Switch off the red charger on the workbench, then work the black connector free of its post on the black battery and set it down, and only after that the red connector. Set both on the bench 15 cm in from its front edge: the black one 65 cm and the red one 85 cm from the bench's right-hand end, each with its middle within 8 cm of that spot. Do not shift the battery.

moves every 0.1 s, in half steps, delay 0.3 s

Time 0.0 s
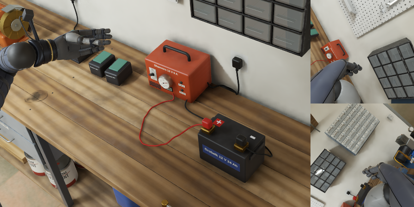C544 R458730379503495600600500497096t515488623i521606624m504606625r487607622l472604602e374785309 L440683512600504495497462408096t515512623i521394624m504394625r487393622l472396602e349718538

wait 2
Li501500500r500511501l500502501
Li502500500m501500500r500542494l502524507
Lm502500500r502564467l506554496
R500500500 Li502500500r503553448l507562468
Lr502525453l504539454
Lr501504475l501512464
Ll500500483
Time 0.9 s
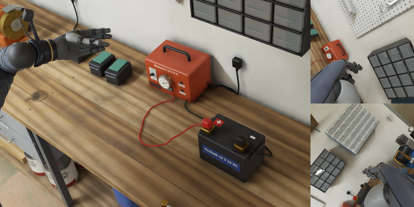C544 R458730379503495600600500497096t515488623i521606624m504606625r487607622l472604602e374785309 L440683511600504495497462408096t515512623i522395624m504394625r487421621l473409608e349718538

Lr500499497
L501500499l501500497
L507506498493504499500r500500499
L518514498482508499500
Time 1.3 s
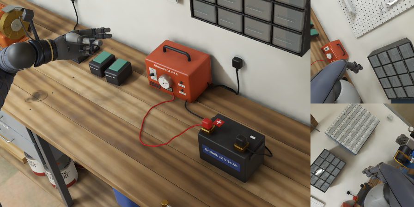C544 R458730379503495600600500497096t515488623i521606624m504606625r487607622l472604602e374785309 L440683512600504495497462408096t515512623i524395624m506394625r490460568l478461563e350718538

L530524497470512500500
L538532494457516499500e503522497
L546538491446520496500e503526494
L552542491433520495500e503534494
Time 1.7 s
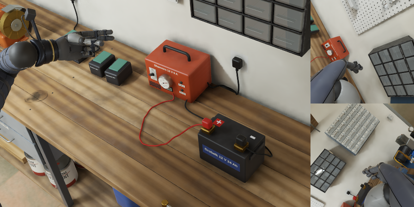C544 R458730379503495600600500497096t515488623i521606624m504606625r487607622l472604602e374785309 L441684511600503492494456411096t515512623i524395624m506394625r490460566l479461560e350720538

L555544494418520495500e501542493
L555542499403518492500e505552488
L554540506392514490500e502556486
L552538521382508489500e497558483
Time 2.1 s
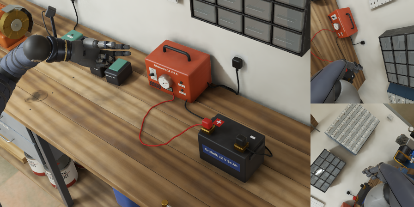C544 R458730379503495600600500497096t515488623i521606624m504606625r487607622l472604602e374785309 L451692509598495479482425436096t515512623i524395624m506394625r490460566l479461560e350725538

L548538542374500489500e494560480
L544540568365492490500e491560478
L539548593361486488500e489558476
L530564618362478487500e486558474
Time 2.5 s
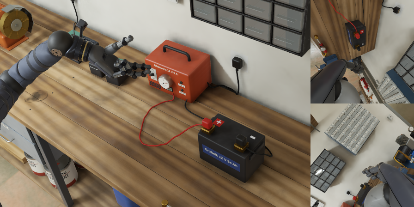C544 R458730379503495600600500497096t515488623i521606624m504606625r487607622l472604602e374785309 L463700511594471483472405511096t515512623i524395624m506394625r490460566l479461560e350737535

L517586638365470487500e485558469
L500610650369462488500e482556467
L483632651376456486500e480550468
L466648646385454486500e479544470
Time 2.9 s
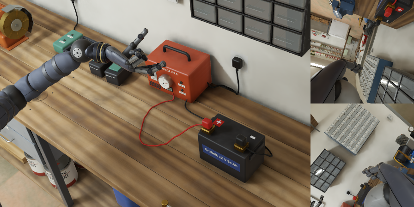C544 R458730379503495600600500497096t515488623i521606624m504606625r487607622l472604602e374785309 L472711532590468529459462583096t515512623i524395624m506394625r490460566l479461560e348749530

L450660634396452488500
L438662611410450491500
L431654589425452493500
L432636568437456494500
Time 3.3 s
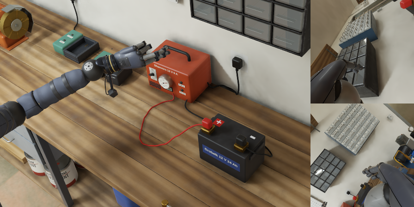C544 R458730379503495600600500497096t515488623i521606624m504606625r487607622l472604602e374785309 L469736562575502566438537569096t515512623i524395624m506394625r490460566l479461560e344760523

L437612548450462495500e487516485
L450584530465472497500e488508489
L467554518480482498500e493504496
L485524508492492500500e497502497
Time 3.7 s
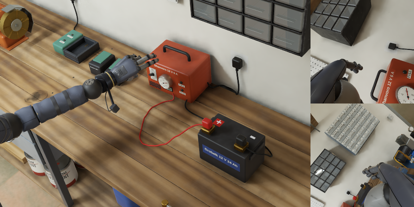C544 R458730379503495600600500497096t515488623i521606624m504606625r487607622l472604602e374785309 L452776588549549572428570501096t515512623i524395624m506394625r490460566l479461560e341767517

L496506502
L501498499500500500500
hold
hold
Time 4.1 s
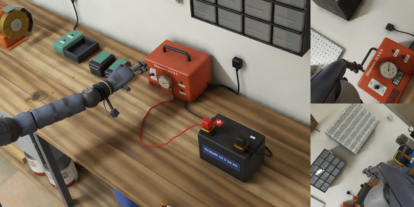C544 R458730379503495600600500497096t515488623i521606624m504606625r487607622l472604602e374785309 L444789592539561569431569478096t515512623i524395624m506394625r490460566l479461560e339769515

hold
hold
L501496499
hold
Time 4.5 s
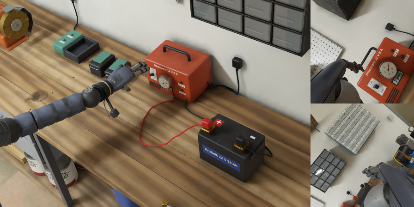C544 R458730379503495600600500497096t515488623i521606624m504606625r487607622l472604602e374785309 L444789592539561569431569478096t515512623i524395624m506394625r490460566l479461560e339769515

hold
hold
L501502501496498499500t500495501i500508501m500505500
L502504504490494499500
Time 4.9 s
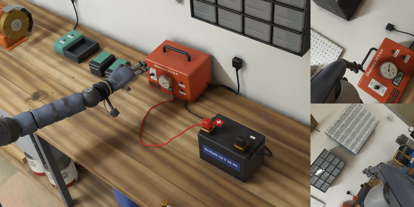C544 R458730379503495600600500497096t515488623i521606624m504606625r487607622l472604602e374785309 L444789592539561569431569478096t515512623i524395624m506394625r490460566l479461560e339769515

L505506507484492499500i500507501m500505500
L506508508479490499500t500495500i500502500m500505500
L507510510473486500500t500495501i500502500m500502500l500500499
L509510511470484500500t500485502i500506501m500506500r500499498l500500498
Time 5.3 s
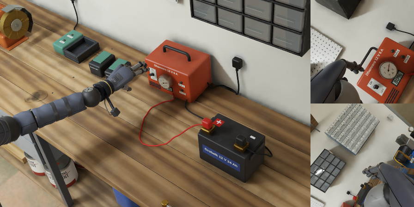C544 R458730379503495600600500497096t515488623i521606624m504606625r487607622l472604602e374785309 L444789592538563567432569474094t515508624i524401625m506398625r490460566l479461560e339768516

L509512511470484500500t500499500i500499500m500502500r500500499l500500499e520458532
L509512511470486500500i500498500
L506512511470486500500r500500501l500500501
L506512511473486500500
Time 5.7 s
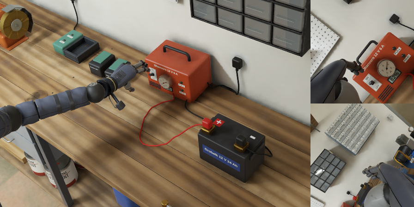C544 R458730379503495600600500497096t515488623i521606624m504606625r487607622l472604602e374785309 L446792594533573559435563458086t515504625i524404626m506401625r490460566l479461560e342760522

L505518510479488499500
L505522507484492499500
L503528500490496499500
L498530496
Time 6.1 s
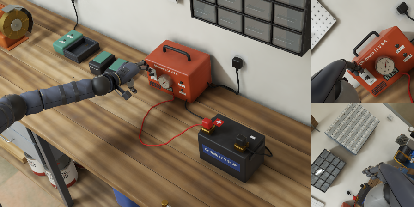C544 R458730379503495600600500497096t515488623i521606624m504606625r487607622l472604602e374785309 L447796596527586543442551436085t515503624i524403626m506403625r490460566l478461560e347754527

L494530495
L491536492m501501500
L491542489i499504500m501504501
L491544492i498506501m502507501
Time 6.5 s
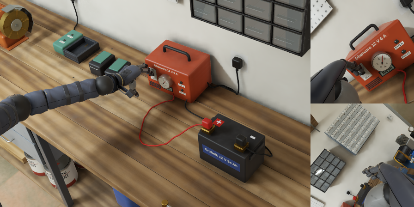C544 R458730379503495600600500497096t515488623i521606624m504606625r487607622l472604602e374785309 L448801596527589537446546430086t515503624i524401625m505402625r490460566l478461560e350755526

L497522497i499503500
Lm500501500
Li500505501m499499500
hold
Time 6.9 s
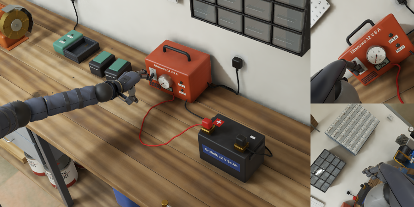C544 R458730378503495600600500497096t515488623i521606624m504606625r487607622l472604602e374785309 L446806594527589538446546430086t515503624i524402625m506402625r490460566l478461560e349759524

L499508501i500507502m500499500
L494496495
L487478485t500495500i500510501m500504500
L483450471t500487500i500511500m500512500
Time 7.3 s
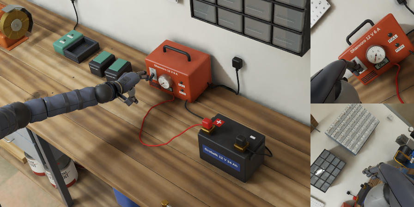C544 R458730378503495600600500497096t515488623i521606624m504606625r487607622l472604602e374785309 L446807594527588538446547430087t515503624i524400624m506404625r490460566l478461560e349760523

L486428457497500500500i500509499m500512500e454456523
L508424442494502500500t500488500i500510500m500512500e475458524
L536430435491504497500t500489500i500511500m500512500e505470518
L556436434490504496500t500495500i500502500m500502500e525480515
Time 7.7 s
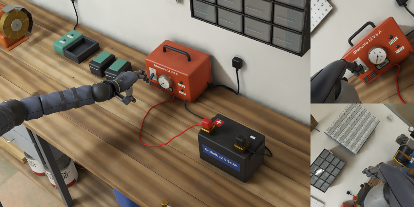C544 R458730379503495600600500497096t515488623i521606624m504606625r487607622l472604602e374785309 L444804592526589537446546430079t515501624i524408626m506405625r490460566l478461560e344757525

L563438435489504498500t501483498i499508499m500508498r500500498l501500498
L561442434489504498500t500497500i500503500m500503500r500501500l501500500
L560440433490502496500t500494499i500505499m500505499r500500499
L560442433490502496500t501484496i500511498m500511498r500500498l500500498
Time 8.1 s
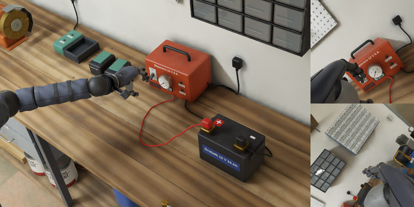C544 R458730379503495600600500497096t515488623i521606624m504606625r487607622l472604602e374785309 L450786577529590532445543429048t515485624i524422626m506422625r490460566l478461560e343750529

L561444431489504498500t500503500i500499500m500499500r500500501l500500501
L564448431489504498500i500497501m500497501r500500501l500500501
L567456428488504495500
L568464427488504495500
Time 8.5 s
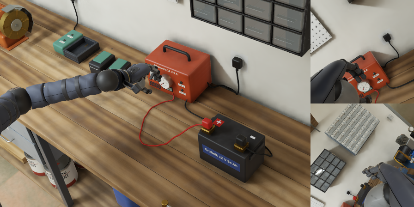C544 R458730379503495600600500497096t515488623i521606624m504606625r487607622l472604602e375785309 L463774562531592524445539426033t516475623i523428624m506427624r490460565l479461559e354750529

L568470424488504495500
L569476422487504496500
L572484422489504498500e575506460
L572494422490504496500
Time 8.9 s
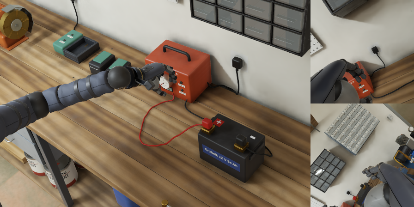C544 R458730379503495600600500497096t515488623i521606624m504606625r487607622l472604602e375785309 L476765548534593516444534425041t515481624i523425625m506425625r490460566l479461560e370753525

L572500422488504495500
L571506421488504495500
L571510421488504495500
L571512421490504496500
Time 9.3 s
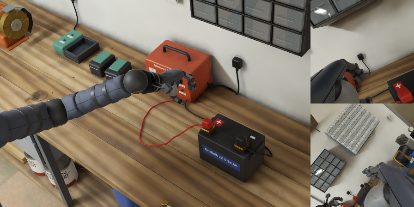C544 R458730379503495600600500497096t515488623i521606624m504606625r487607622l472604602e375785309 L494760529537593506442528424042t515481624i523425625m506425625r490460566l479461560e387755516

L571510424490504496500
L567510428490502496500
L557510436490502496500
L542506452493502496500
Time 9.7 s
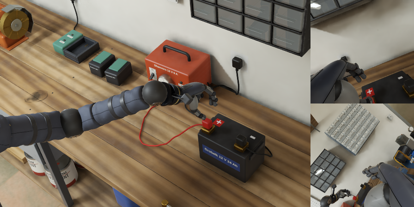C544 R458730379503495600600500497096t515488623i521606624m504606625r487607622l472604602e375785309 L510762511540592497440523423042t515481624i523425625m506425625r490460566l479461560e401756503

L527504471
L512502487499500499500
hold
hold
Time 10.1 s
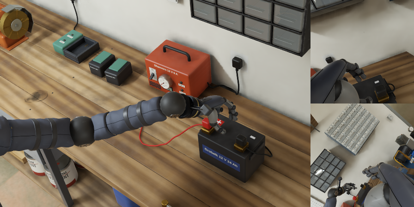C544 R458730379503495600600500497096t515488623i521606624m504606625r487607622l472604602e375785309 L522764498542590490439520423042t515481624i523425625m506425625r490460566l479461560e411754492

hold
hold
hold
hold
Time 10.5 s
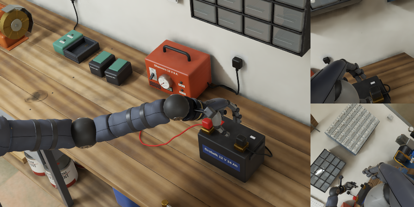C544 R458730379503495600600500497096t515488623i521606624m504606625r487607622l472604602e375785309 L524765495542590489440519423042t515481624i523425625m506425625r490460566l479461560e412753490

L499502501
hold
hold
hold
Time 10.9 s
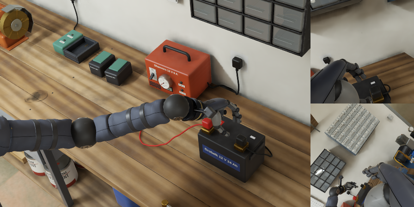C544 R458730379503495600600500497096t515488623i521606624m504606625r487607622l472604602e375785309 L524765496542590489440519423042t515481624i523425625m506425625r490460566l479461560e412753490

L504510498
L511522497
L515532495500502500500
L518536495
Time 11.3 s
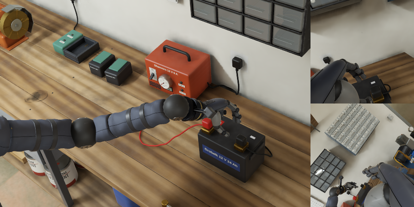C544 R458730379503495600600500497096t515488623i521606624m504606625r487607622l472604602e375785309 L524765496542590489440519423042t515481624i523425625m506425625r490460566l479461560e412753491

L518538495e507496490
L517536494t500496500i500504500m500504500
L514532497t500488500i500512500m500512500
L511524497i500512500
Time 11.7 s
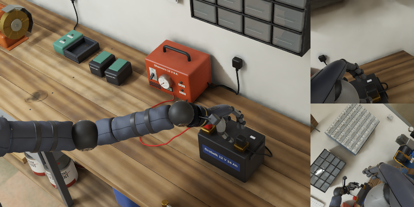C544 R458730379503495600600500497096t515488623i521606624m504606625r487607622l472604602e375785309 L528772495542590489439519423042t515481624i523425625m506425625r490460566l479461560e413754488

L506512497t500490500i500508500m500511500
Lt500498501i500505500m500505500
L500500500t500495499i500504499m500503499l500500499
Lt502480493i499511496m499509495r500500498l500500497
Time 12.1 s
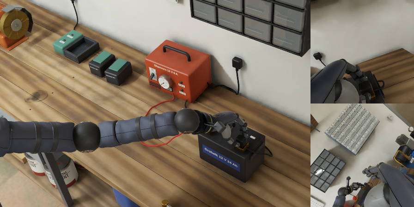C544 R458730379503495600600500497096t515488623i521606624m504606625r487607622l472604602e374785309 L530778494542590489439519423024t515473624i524434626m506434625r490460566l479461560e415753486

Lt504466485i497516493m499514492r500500497
Lt503468486m499513493r500500497l501500497
Lm500513494r500500497l501499498
L499496501t503467485i498518493m500515493r500500497l501499498
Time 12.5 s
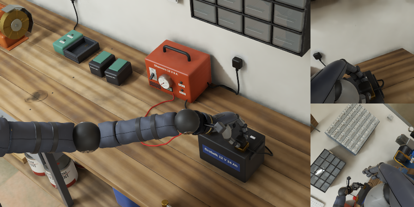C544 R458730379503495600600500497096t515488623i521606624m504606625r487607622l472604602e374785309 L531779494542590489439519423019t516471624i524437625m506437625r490460565l479461558e415753485

L499486501r500500497l500499498
L500474500t503468485r500500497l500500498
L500466500t503469486i498517494m498514494l500500498
L500458500t503471487i498516494r500499497l500499498
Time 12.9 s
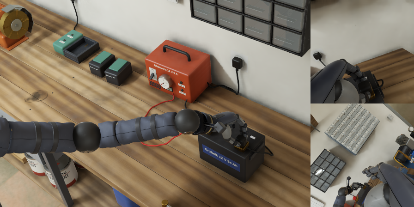C544 R458730379503495600600500497096t515488623i521606624m504606625r487607622l472604602e374785309 L530778494542590489439519423018t516470624i523437625m507437624r490460561l479460555e415753485

L497444500
L494430503t503472488m500513494l500499498
L485418513i498515495r500499499
L474416522
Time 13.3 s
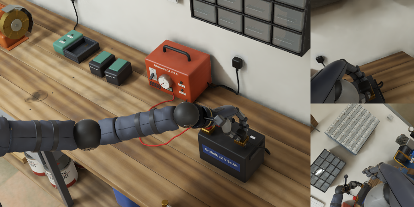C544 R458730379503495600600500497096t515488623i521606624m504606625r487607622l472604602e374785309 L531770494542590489439519423018t516470623i523437625m505437625r490460558l479459553e416751486

L469422528t502472488r499499499e493480534
L468434525r499499499
L477452519
L485468513
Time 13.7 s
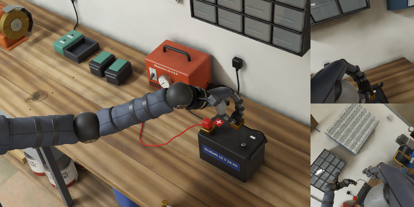C544 R458730379503495600600500497096t515488623i521606624m504606625r487607622l472604602e374785309 L527753497542590489439519423018t516470623i523437625m506437625r490459557l478458551e416747490

L493486505
hold
L500500500
hold
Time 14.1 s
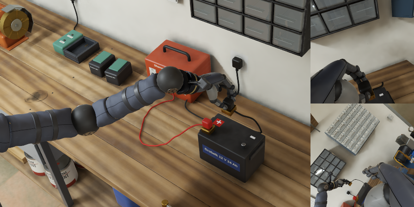C544 R458730379503495600600500497096t515488623i521606624m504606625r487607622l472604602e374785309 L522744501542590489439519423018t515470623i523437625m506437625r490458556l478458551e415744495

L497500500
L486504492
L471510484
L451518474
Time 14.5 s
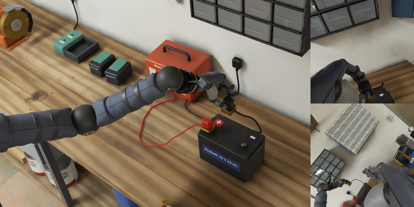C544 R458730379503495600600500497096t515488623i521606624m504606625r487607622l472604602e374785309 L522744501542590489439519423018t515470623i523437625m506437625r490458556l478458551e415744495

L432524464
L419534461499498501500
L414542466499494501500e446552520
L413552482496486502500
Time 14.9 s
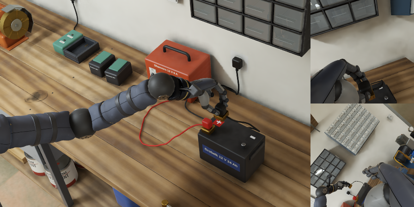C544 R458730379503495600600500497096t515488623i521606624m504606625r487607622l472604602e374785309 L514747497542590489439520423018t515470623i523437625m506437625r490458556l478458551e411749496

L416560499494478503500
L421566517494472503500
L425570528493470505500
L429572532493468505500
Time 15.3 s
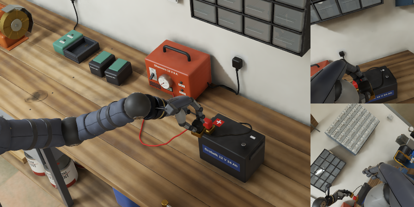C544 R458730379503495600600500497096t515488623i521606624m504606625r487607622l472604602e375785309 L498755491543590491443519420018t515470623i523437625m506437625r490458556l478458551e399761500

L429570532493466505500e439532507
L429570532493466505500
L431570534494468503500
L431570534494468503500
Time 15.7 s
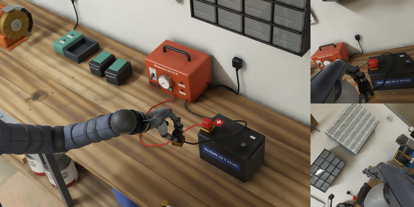C544 R458730379503495600600500497096t515488623i521606624m504606625r487607622l472604602e375785309 L481770497543590496462513408018t515470623i523437625m506437625r490458556l478458551e386771502

L433568534494470503500
L443568532494476503500e443516499
L453568530497484503500e448510503
L464564530500492503500e452506505
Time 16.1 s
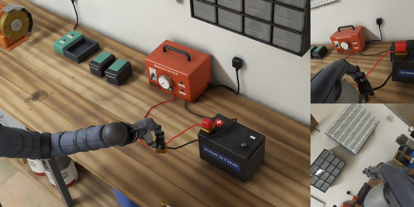C544 R458730379503495600600500497096t515488623i521606624m504606625r487607622l472604602e374785309 L464787505541591502489508401018t515470623i523437625m506437625r490458556l478458551e372777502

L473562527e456504503
L480554522e465502503
L485546516e475502501
L492534509e486504498
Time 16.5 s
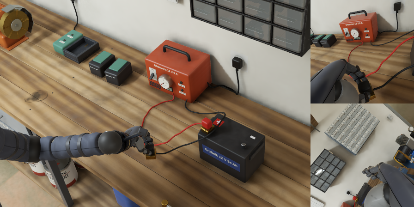C544 R458730379503495600600500497096t515488623i521606624m504606625r487607622l472604602e374785309 L455801512540592505498506400018t515470623i523437625m506437625r490458556l478458551e360780502

L497524503e493504496
L499514499e498502496
Le501500499
L499502499499498501500
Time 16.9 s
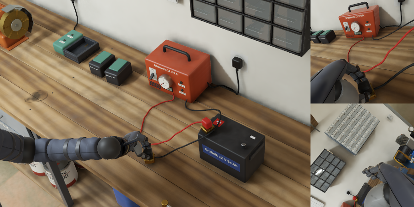C544 R458730379503495600600500497096t515488623i521606624m504606625r487607622l472604602e374785309 L452810515540592505498506400018t515470623i523437625m506436625r490458556l478458551e354780502

hold
hold
Lt502479493i499511497m499510496r500499500
L499500501t501493498i500504499m500504499
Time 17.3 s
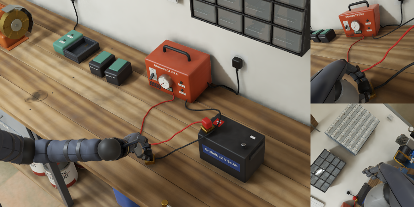C544 R458730379503495600600500497096t515488623i521606624m504606625r487607622l472604602e374785309 L452811514540592505499505400018t515470623i523437625m507436625r490458556l478458551e354781502

Lt500501500i500499500m500499500r500501500
Lt500502500i499498500m500498500r500501500
L500500500t500502500i499496500m500497500
L500496500t500503500i500496500m500496500
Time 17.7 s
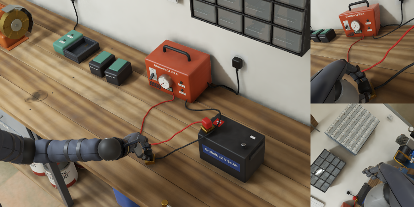C544 R458730379503495600600500497096t515488623i521606624m504606625r487607622l472604602e374785309 L452811515540592505499505400020t515471624i524437625m507436625r490457556l478458551e354781502

L501484499t500510500i500491500m500490499r500501504l500500503
L501468499t500511500i500492500m500490499l500501503
L503446500501502499500t500507500i500494500m500494500r500501507l501502506
L504428501501504499500l500501503e516484521
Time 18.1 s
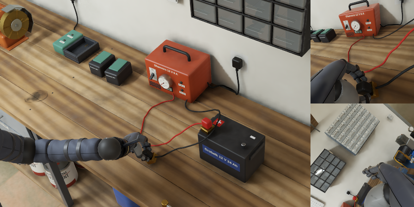C544 R458730379503495600600500497096t515488623i521606624m504606625r487607622l472604602e374785309 L452811515539592504499505400027t515474624i523432625m507431625r490458556l478458551e354781502

L517418502501512499500t500499501m500501501r500500504l500500503e525476529
L530414503503520500500r500500502l500500502e532472530
L540414501506528500500r500500502e535470530
L547418502507532498500e537466531
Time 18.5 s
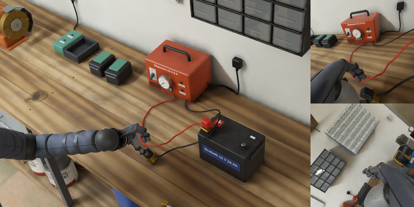C544 R458730379503495600600500497096t515488623i521606624m504606625r487607622l472604602e374785309 L453798515540592504497506400043t515483624i523425625m507424625r490460563l478460556e356779504

L553424505507532498500l500500501e538464530
L558430505506532497500
L570442504506532497500
L581452504507532498500l501501501
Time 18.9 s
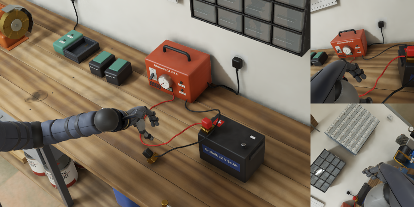C544 R458730379503495600600500497096t515488623i521606624m504606625r487607622l472604602e374785309 L462780515541591500476510404042t515482625i523425625m507424626r490460566l478460558e364772511

L591466505504530498500
L594478505504526498500
L586488504504522498500
L574492503503518497500
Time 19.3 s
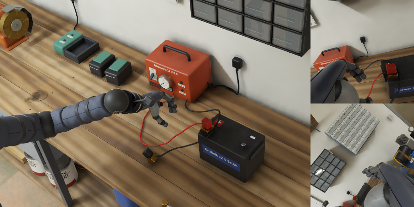C544 R458730379503495600600500497096t515488623i521606624m504606625r487607622l472604602e374785309 L478768516541591494454515413042t515482625i523425625m507424626r490460566l478461559e375765514

L555494502503514497500
L534496502503508497500
L517500499501504499500
hold
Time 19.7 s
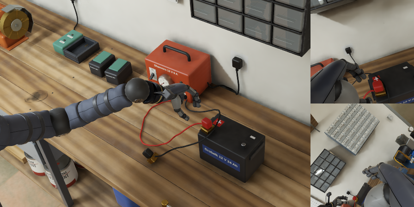C544 R458730379503495600600500497096t515488623i521606624m504606625r487607622l472604602e374785309 L496765517540591490441517421042t515482625i523425625m507424626r490460566l479461560e387760511

hold
hold
L503512500500502500500
L510522498500504500500
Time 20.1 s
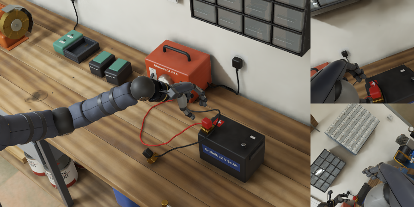C544 R458730379503495600600500497096t515488623i521606624m504606625r487607622l472604602e374785309 L499764517540591489438518424042t515482625i523425625m507424626r490460566l479461560e391759510

L514532497500504500500e500504497
L517538497500506500500
L517540497500506500500
L517538497500506500500t500495500i500504500m500505500
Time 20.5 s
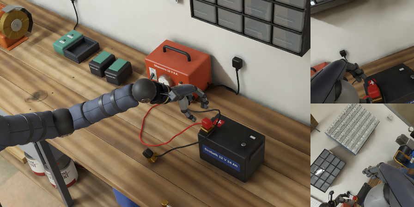C544 R458730379503495600600500497096t515488623i521606624m504606625r487607622l472604602e374785309 L501768517540591488437518425042t515482625i523425625m507424626r490460566l479461560e391759510

L514532497500506500500t500487500i500512500m500513500
L510524495t500487500m500513500
L504512498t500495499i500505500m500502499
Lt501490497i500504499m499505498r500500499l500500499
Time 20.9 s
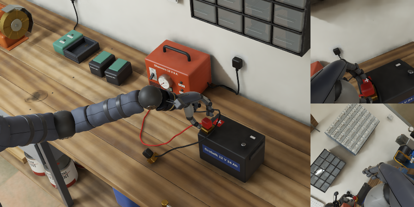C544 R458730379503495600600500497096t515488623i521606624m504606625r487607622l472604602e375785309 L504775516539591487434518427041t515481625i523426625m507425626r490460566l479461560e391761508

Lt503476491i499510496m499511495r500500497l500500498
Lt504464484i498518493m499518492l501500497
Lt504464484i497518493m499518492r500500497
Li497518494r500500497l501499497
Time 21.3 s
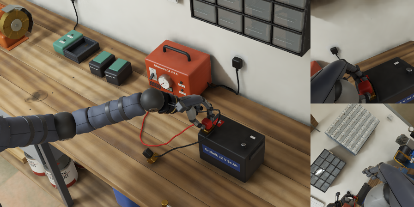C544 R458730379503495600600500497096t515488623i521606624m504606625r487607622l472604602e375785309 L505778516539591486433518428022t515471624i524435625m507434625r490460566l479461560e392761507

Lt504465484m499518492
L500498500r500500497l500500498
L500490500t504466484m500517492r500500497l500500498
L500480500t504468486i498517494m499516493l500500498
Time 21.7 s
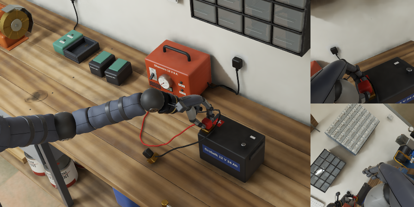C544 R458730379503495600600500497096t515488623i521606624m504606625r487607622l472604602e374785309 L505778516539591486433518428018t515469624i523436625m506436625r490460562l479461556e392761507

L500470500t503470487i498516494r500499497l500499498
L500466500t503471488i498515495m499515494l500499498
L499460499t503472488m500514494
L499456499t503472489i498514495r500499499l500499499
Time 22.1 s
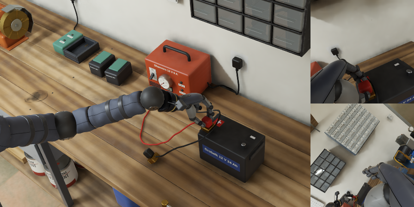C544 R458730379503495600600500497096t515488623i521606624m504606625r487607622l472604602e375785309 L505776516539591486433518428018t515469624i523436625m506436625r490460559l479460553e392761508

L500462500t502473489
L500474500r499498499l500499499
L500486500
L500494500
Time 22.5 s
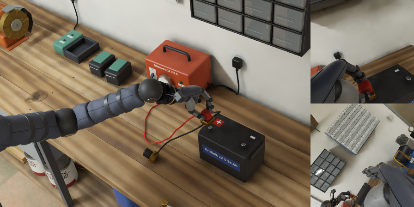C544 R458730379503495600600500497096t515488623i521606624m504606625r487607622l472604602e375785309 L505767516539591486433518428018t515469624i523436625m507436625r490459557l478459551e394758508

hold
hold
hold
hold
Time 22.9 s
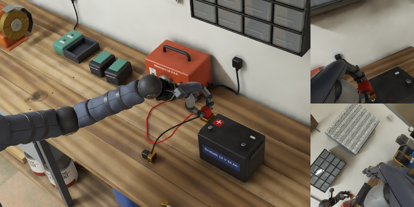C544 R458730379503495600600500497096t515488623i521606624m504606625r487607622l472604602e375785309 L505765516539591486433518428018t515469624i523436625m507436625r490457556l478458551e395757509

hold
L500500497
hold
hold
hold
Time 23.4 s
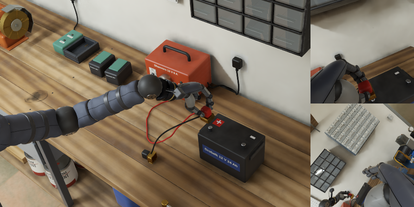C544 R458730379503495600600500497096t515488623i521606624m504606625r487607622l472604602e374785309 L505765516539591486433518428018t515469624i523436625m507436625r490457556l478458551e395757509

L486498506
L467498513
L444500522e448504536
L427502528500502500500
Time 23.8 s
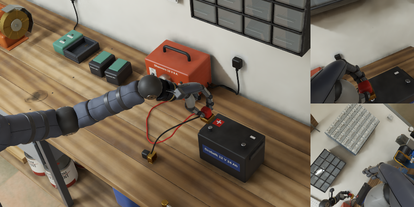C544 R458730379503495600600500497096t515488623i521606624m504606625r487607622l472604602e374785309 L505765515539591486433518428018t515469624i523436625m507436625r490457556l478458551e395757509

L415506533499504499500
L409514536499504501500
L408524537499506501500t502474490i499513496
L411532535497510503500
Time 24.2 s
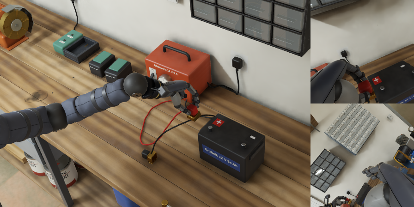C544 R458730379503495600600500497096t515488623i521606624m504606625r487607622l472604602e375785309 L492765520539591486432518429018t515469624i523436625m507436625r490457556l478458551e384758515

L412536533497512503500
L412536533497512503500
L412538533499512504500
L412540533499510504500
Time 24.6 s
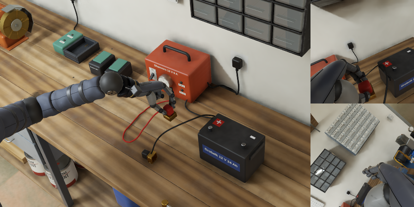C544 R458730379503495600600500497096t515488623i521606624m504606625r487607622l472604602e375785309 L472771528538591483428517433018t515469624i524436625m507436625r490457556l478458551e362757524

L412540536497510503500
L412540536497510503500
L411540535499510504500
L411538535499512504500
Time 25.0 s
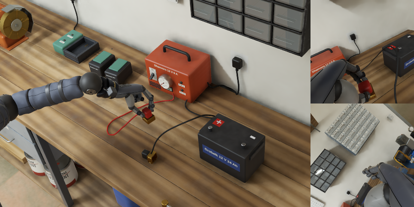C544 R458730379503495600600500497096t515488623i521606624m504606625r487607622l472604602e375785309 L453779535534591478422515439018t515469624i524436625m507436625r490457556l478458551e340754527

L414538534497512503500
L414540534499510501500
L415540533500510503500
L420544530499510504500
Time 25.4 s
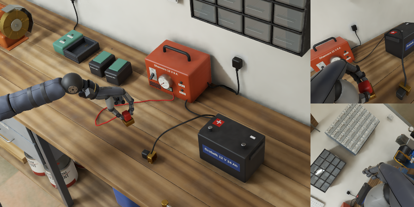C544 R458730379503495600600500497096t515488623i521606624m504606625r487607622l472604602e375785309 L433788543531592474417512445018t515469624i524436625m507436625r490457556l478458551e323755522

L446556520499508501500
L472564512499504501500
L490560505t502475491
L499550501
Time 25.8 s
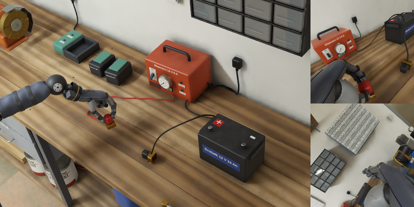C544 R458730379503495600600500497096t515488623i521606624m504606625r487607622l472604602e375785309 L416797549527592471413510451018t515469624i524436625m507436625r490457556l478458551e312756515

L501536499
L500522497t503474490i498512496
L500510500
hold
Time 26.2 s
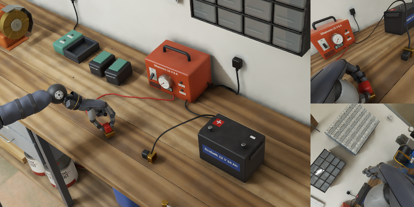C544 R458730379503495600600500497096t515488623i521606624m504606625r487607622l472604602e374785309 L414808550526592470413509452018t515470624i524436625m507436625r490457556l478458551e312760512

hold
Lt503472489i498513495m499514493
Lt502479493i499510497m499511496
Lt500493498i500503499m500504499
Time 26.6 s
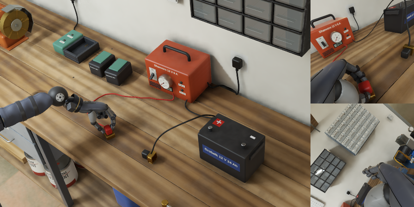C544 R458730379503495600600500497096t515488623i521606624m504606625r487607622l472604602e374785309 L414811550526592470413510452018t515470624i524436625m507436625r490457556l478458551e313761511

L500498500t500501500i500499500m500499500
Lt500502500i500498500m500498500
L500498500t500503500i500497500m500497500
Lt500504500i500496500m500496500
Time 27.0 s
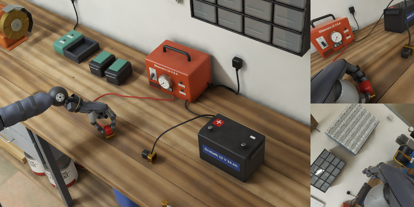C544 R458730379503495600600500497096t515488623i521606624m504606625r487607622l472604602e374785309 L414811550526592470413509452020t515470624i524436625m507436625r490457556l478458551e313761511

L499496499t500510500i500491500m500490500r500500503l500502504
L500484500m500492500r500501504l500501503
L500470500t500503500i500497500m499497500r500502507l501502506
L499450499t500507500i500493500m499493500r500501504
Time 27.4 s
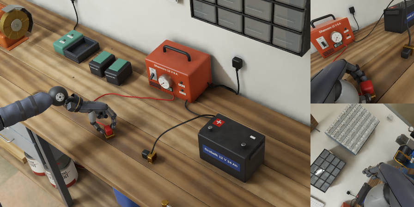C544 R458730379503495600600500497096t515488623i521606624m504606625r487607622l472604602e375785309 L414811550526592470413509452028t515475624i524432625m507432625r490457556l478458551e313761511

L498432496t500507500i500492500m499493500r500499504l500500503e485470513
L494418492i500493500m500493500r500500502l500500502
L491412486r500500502
L490418485
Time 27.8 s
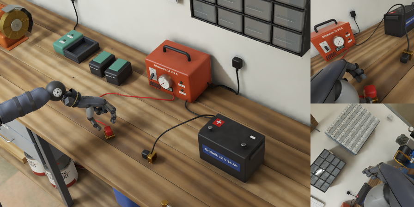C544 R458730379503495600600500497096t515488623i521606624m504606625r487607622l472604602e375785309 L413803550526592471413510452044t515483624i524424625m506423625r490459562l478461557e311759512

L491430486r500501501l501500501
L494448489r500501501l501500501
L495466493
L499484499r500500501
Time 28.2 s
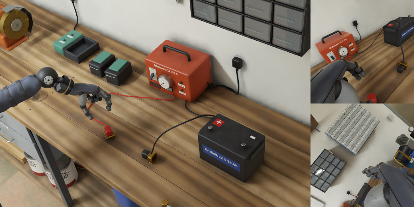C544 R458730379503495600600500497096t515488623i521606624m504606625r487607622l472604602e374785309 L412787548526592471413510452054t515488624i524419625m506419625r490459564l478461558e307753514

L500496500r500500501
L500500500
hold
hold
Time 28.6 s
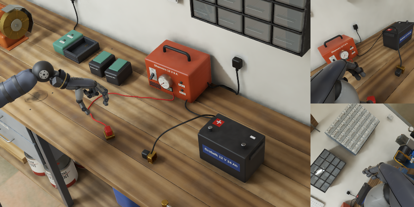C544 R458730379503495600600500497096t515488623i521606624m504606625r487607622l472604602e374785309 L411778546526592470413509452055t515488624i524419625m506418625r490460566l479461559e306751515

hold
hold
hold
hold
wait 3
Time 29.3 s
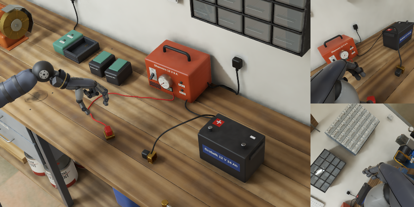C544 R458730379503495600600500497096t515488623i521606624m504606625r487607622l472604602e374785309 L411778546526592470413509452055t515488624i524419625m506418625r490460566l479461559e306751515

hold
hold
hold
hold
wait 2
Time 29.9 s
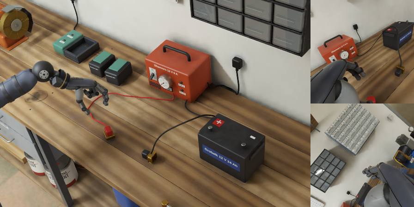C544 R458730379503495600600500497096t515488623i521606624m504606625r487607622l472604602e374785309 L411778546526592470413509452055t515488624i524419625m506418625r490460566l479461559e306751515

hold
hold
hold
hold
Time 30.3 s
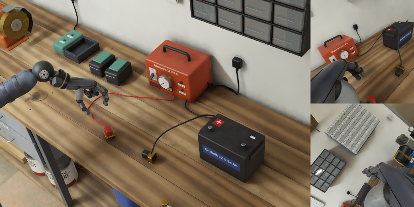C544 R458730379503495600600500497096t515488623i521606624m504606625r487607622l472604602e374785309 L411778546526592470413509452055t515488624i524419625m506418625r490460566l479461559e306751515

done
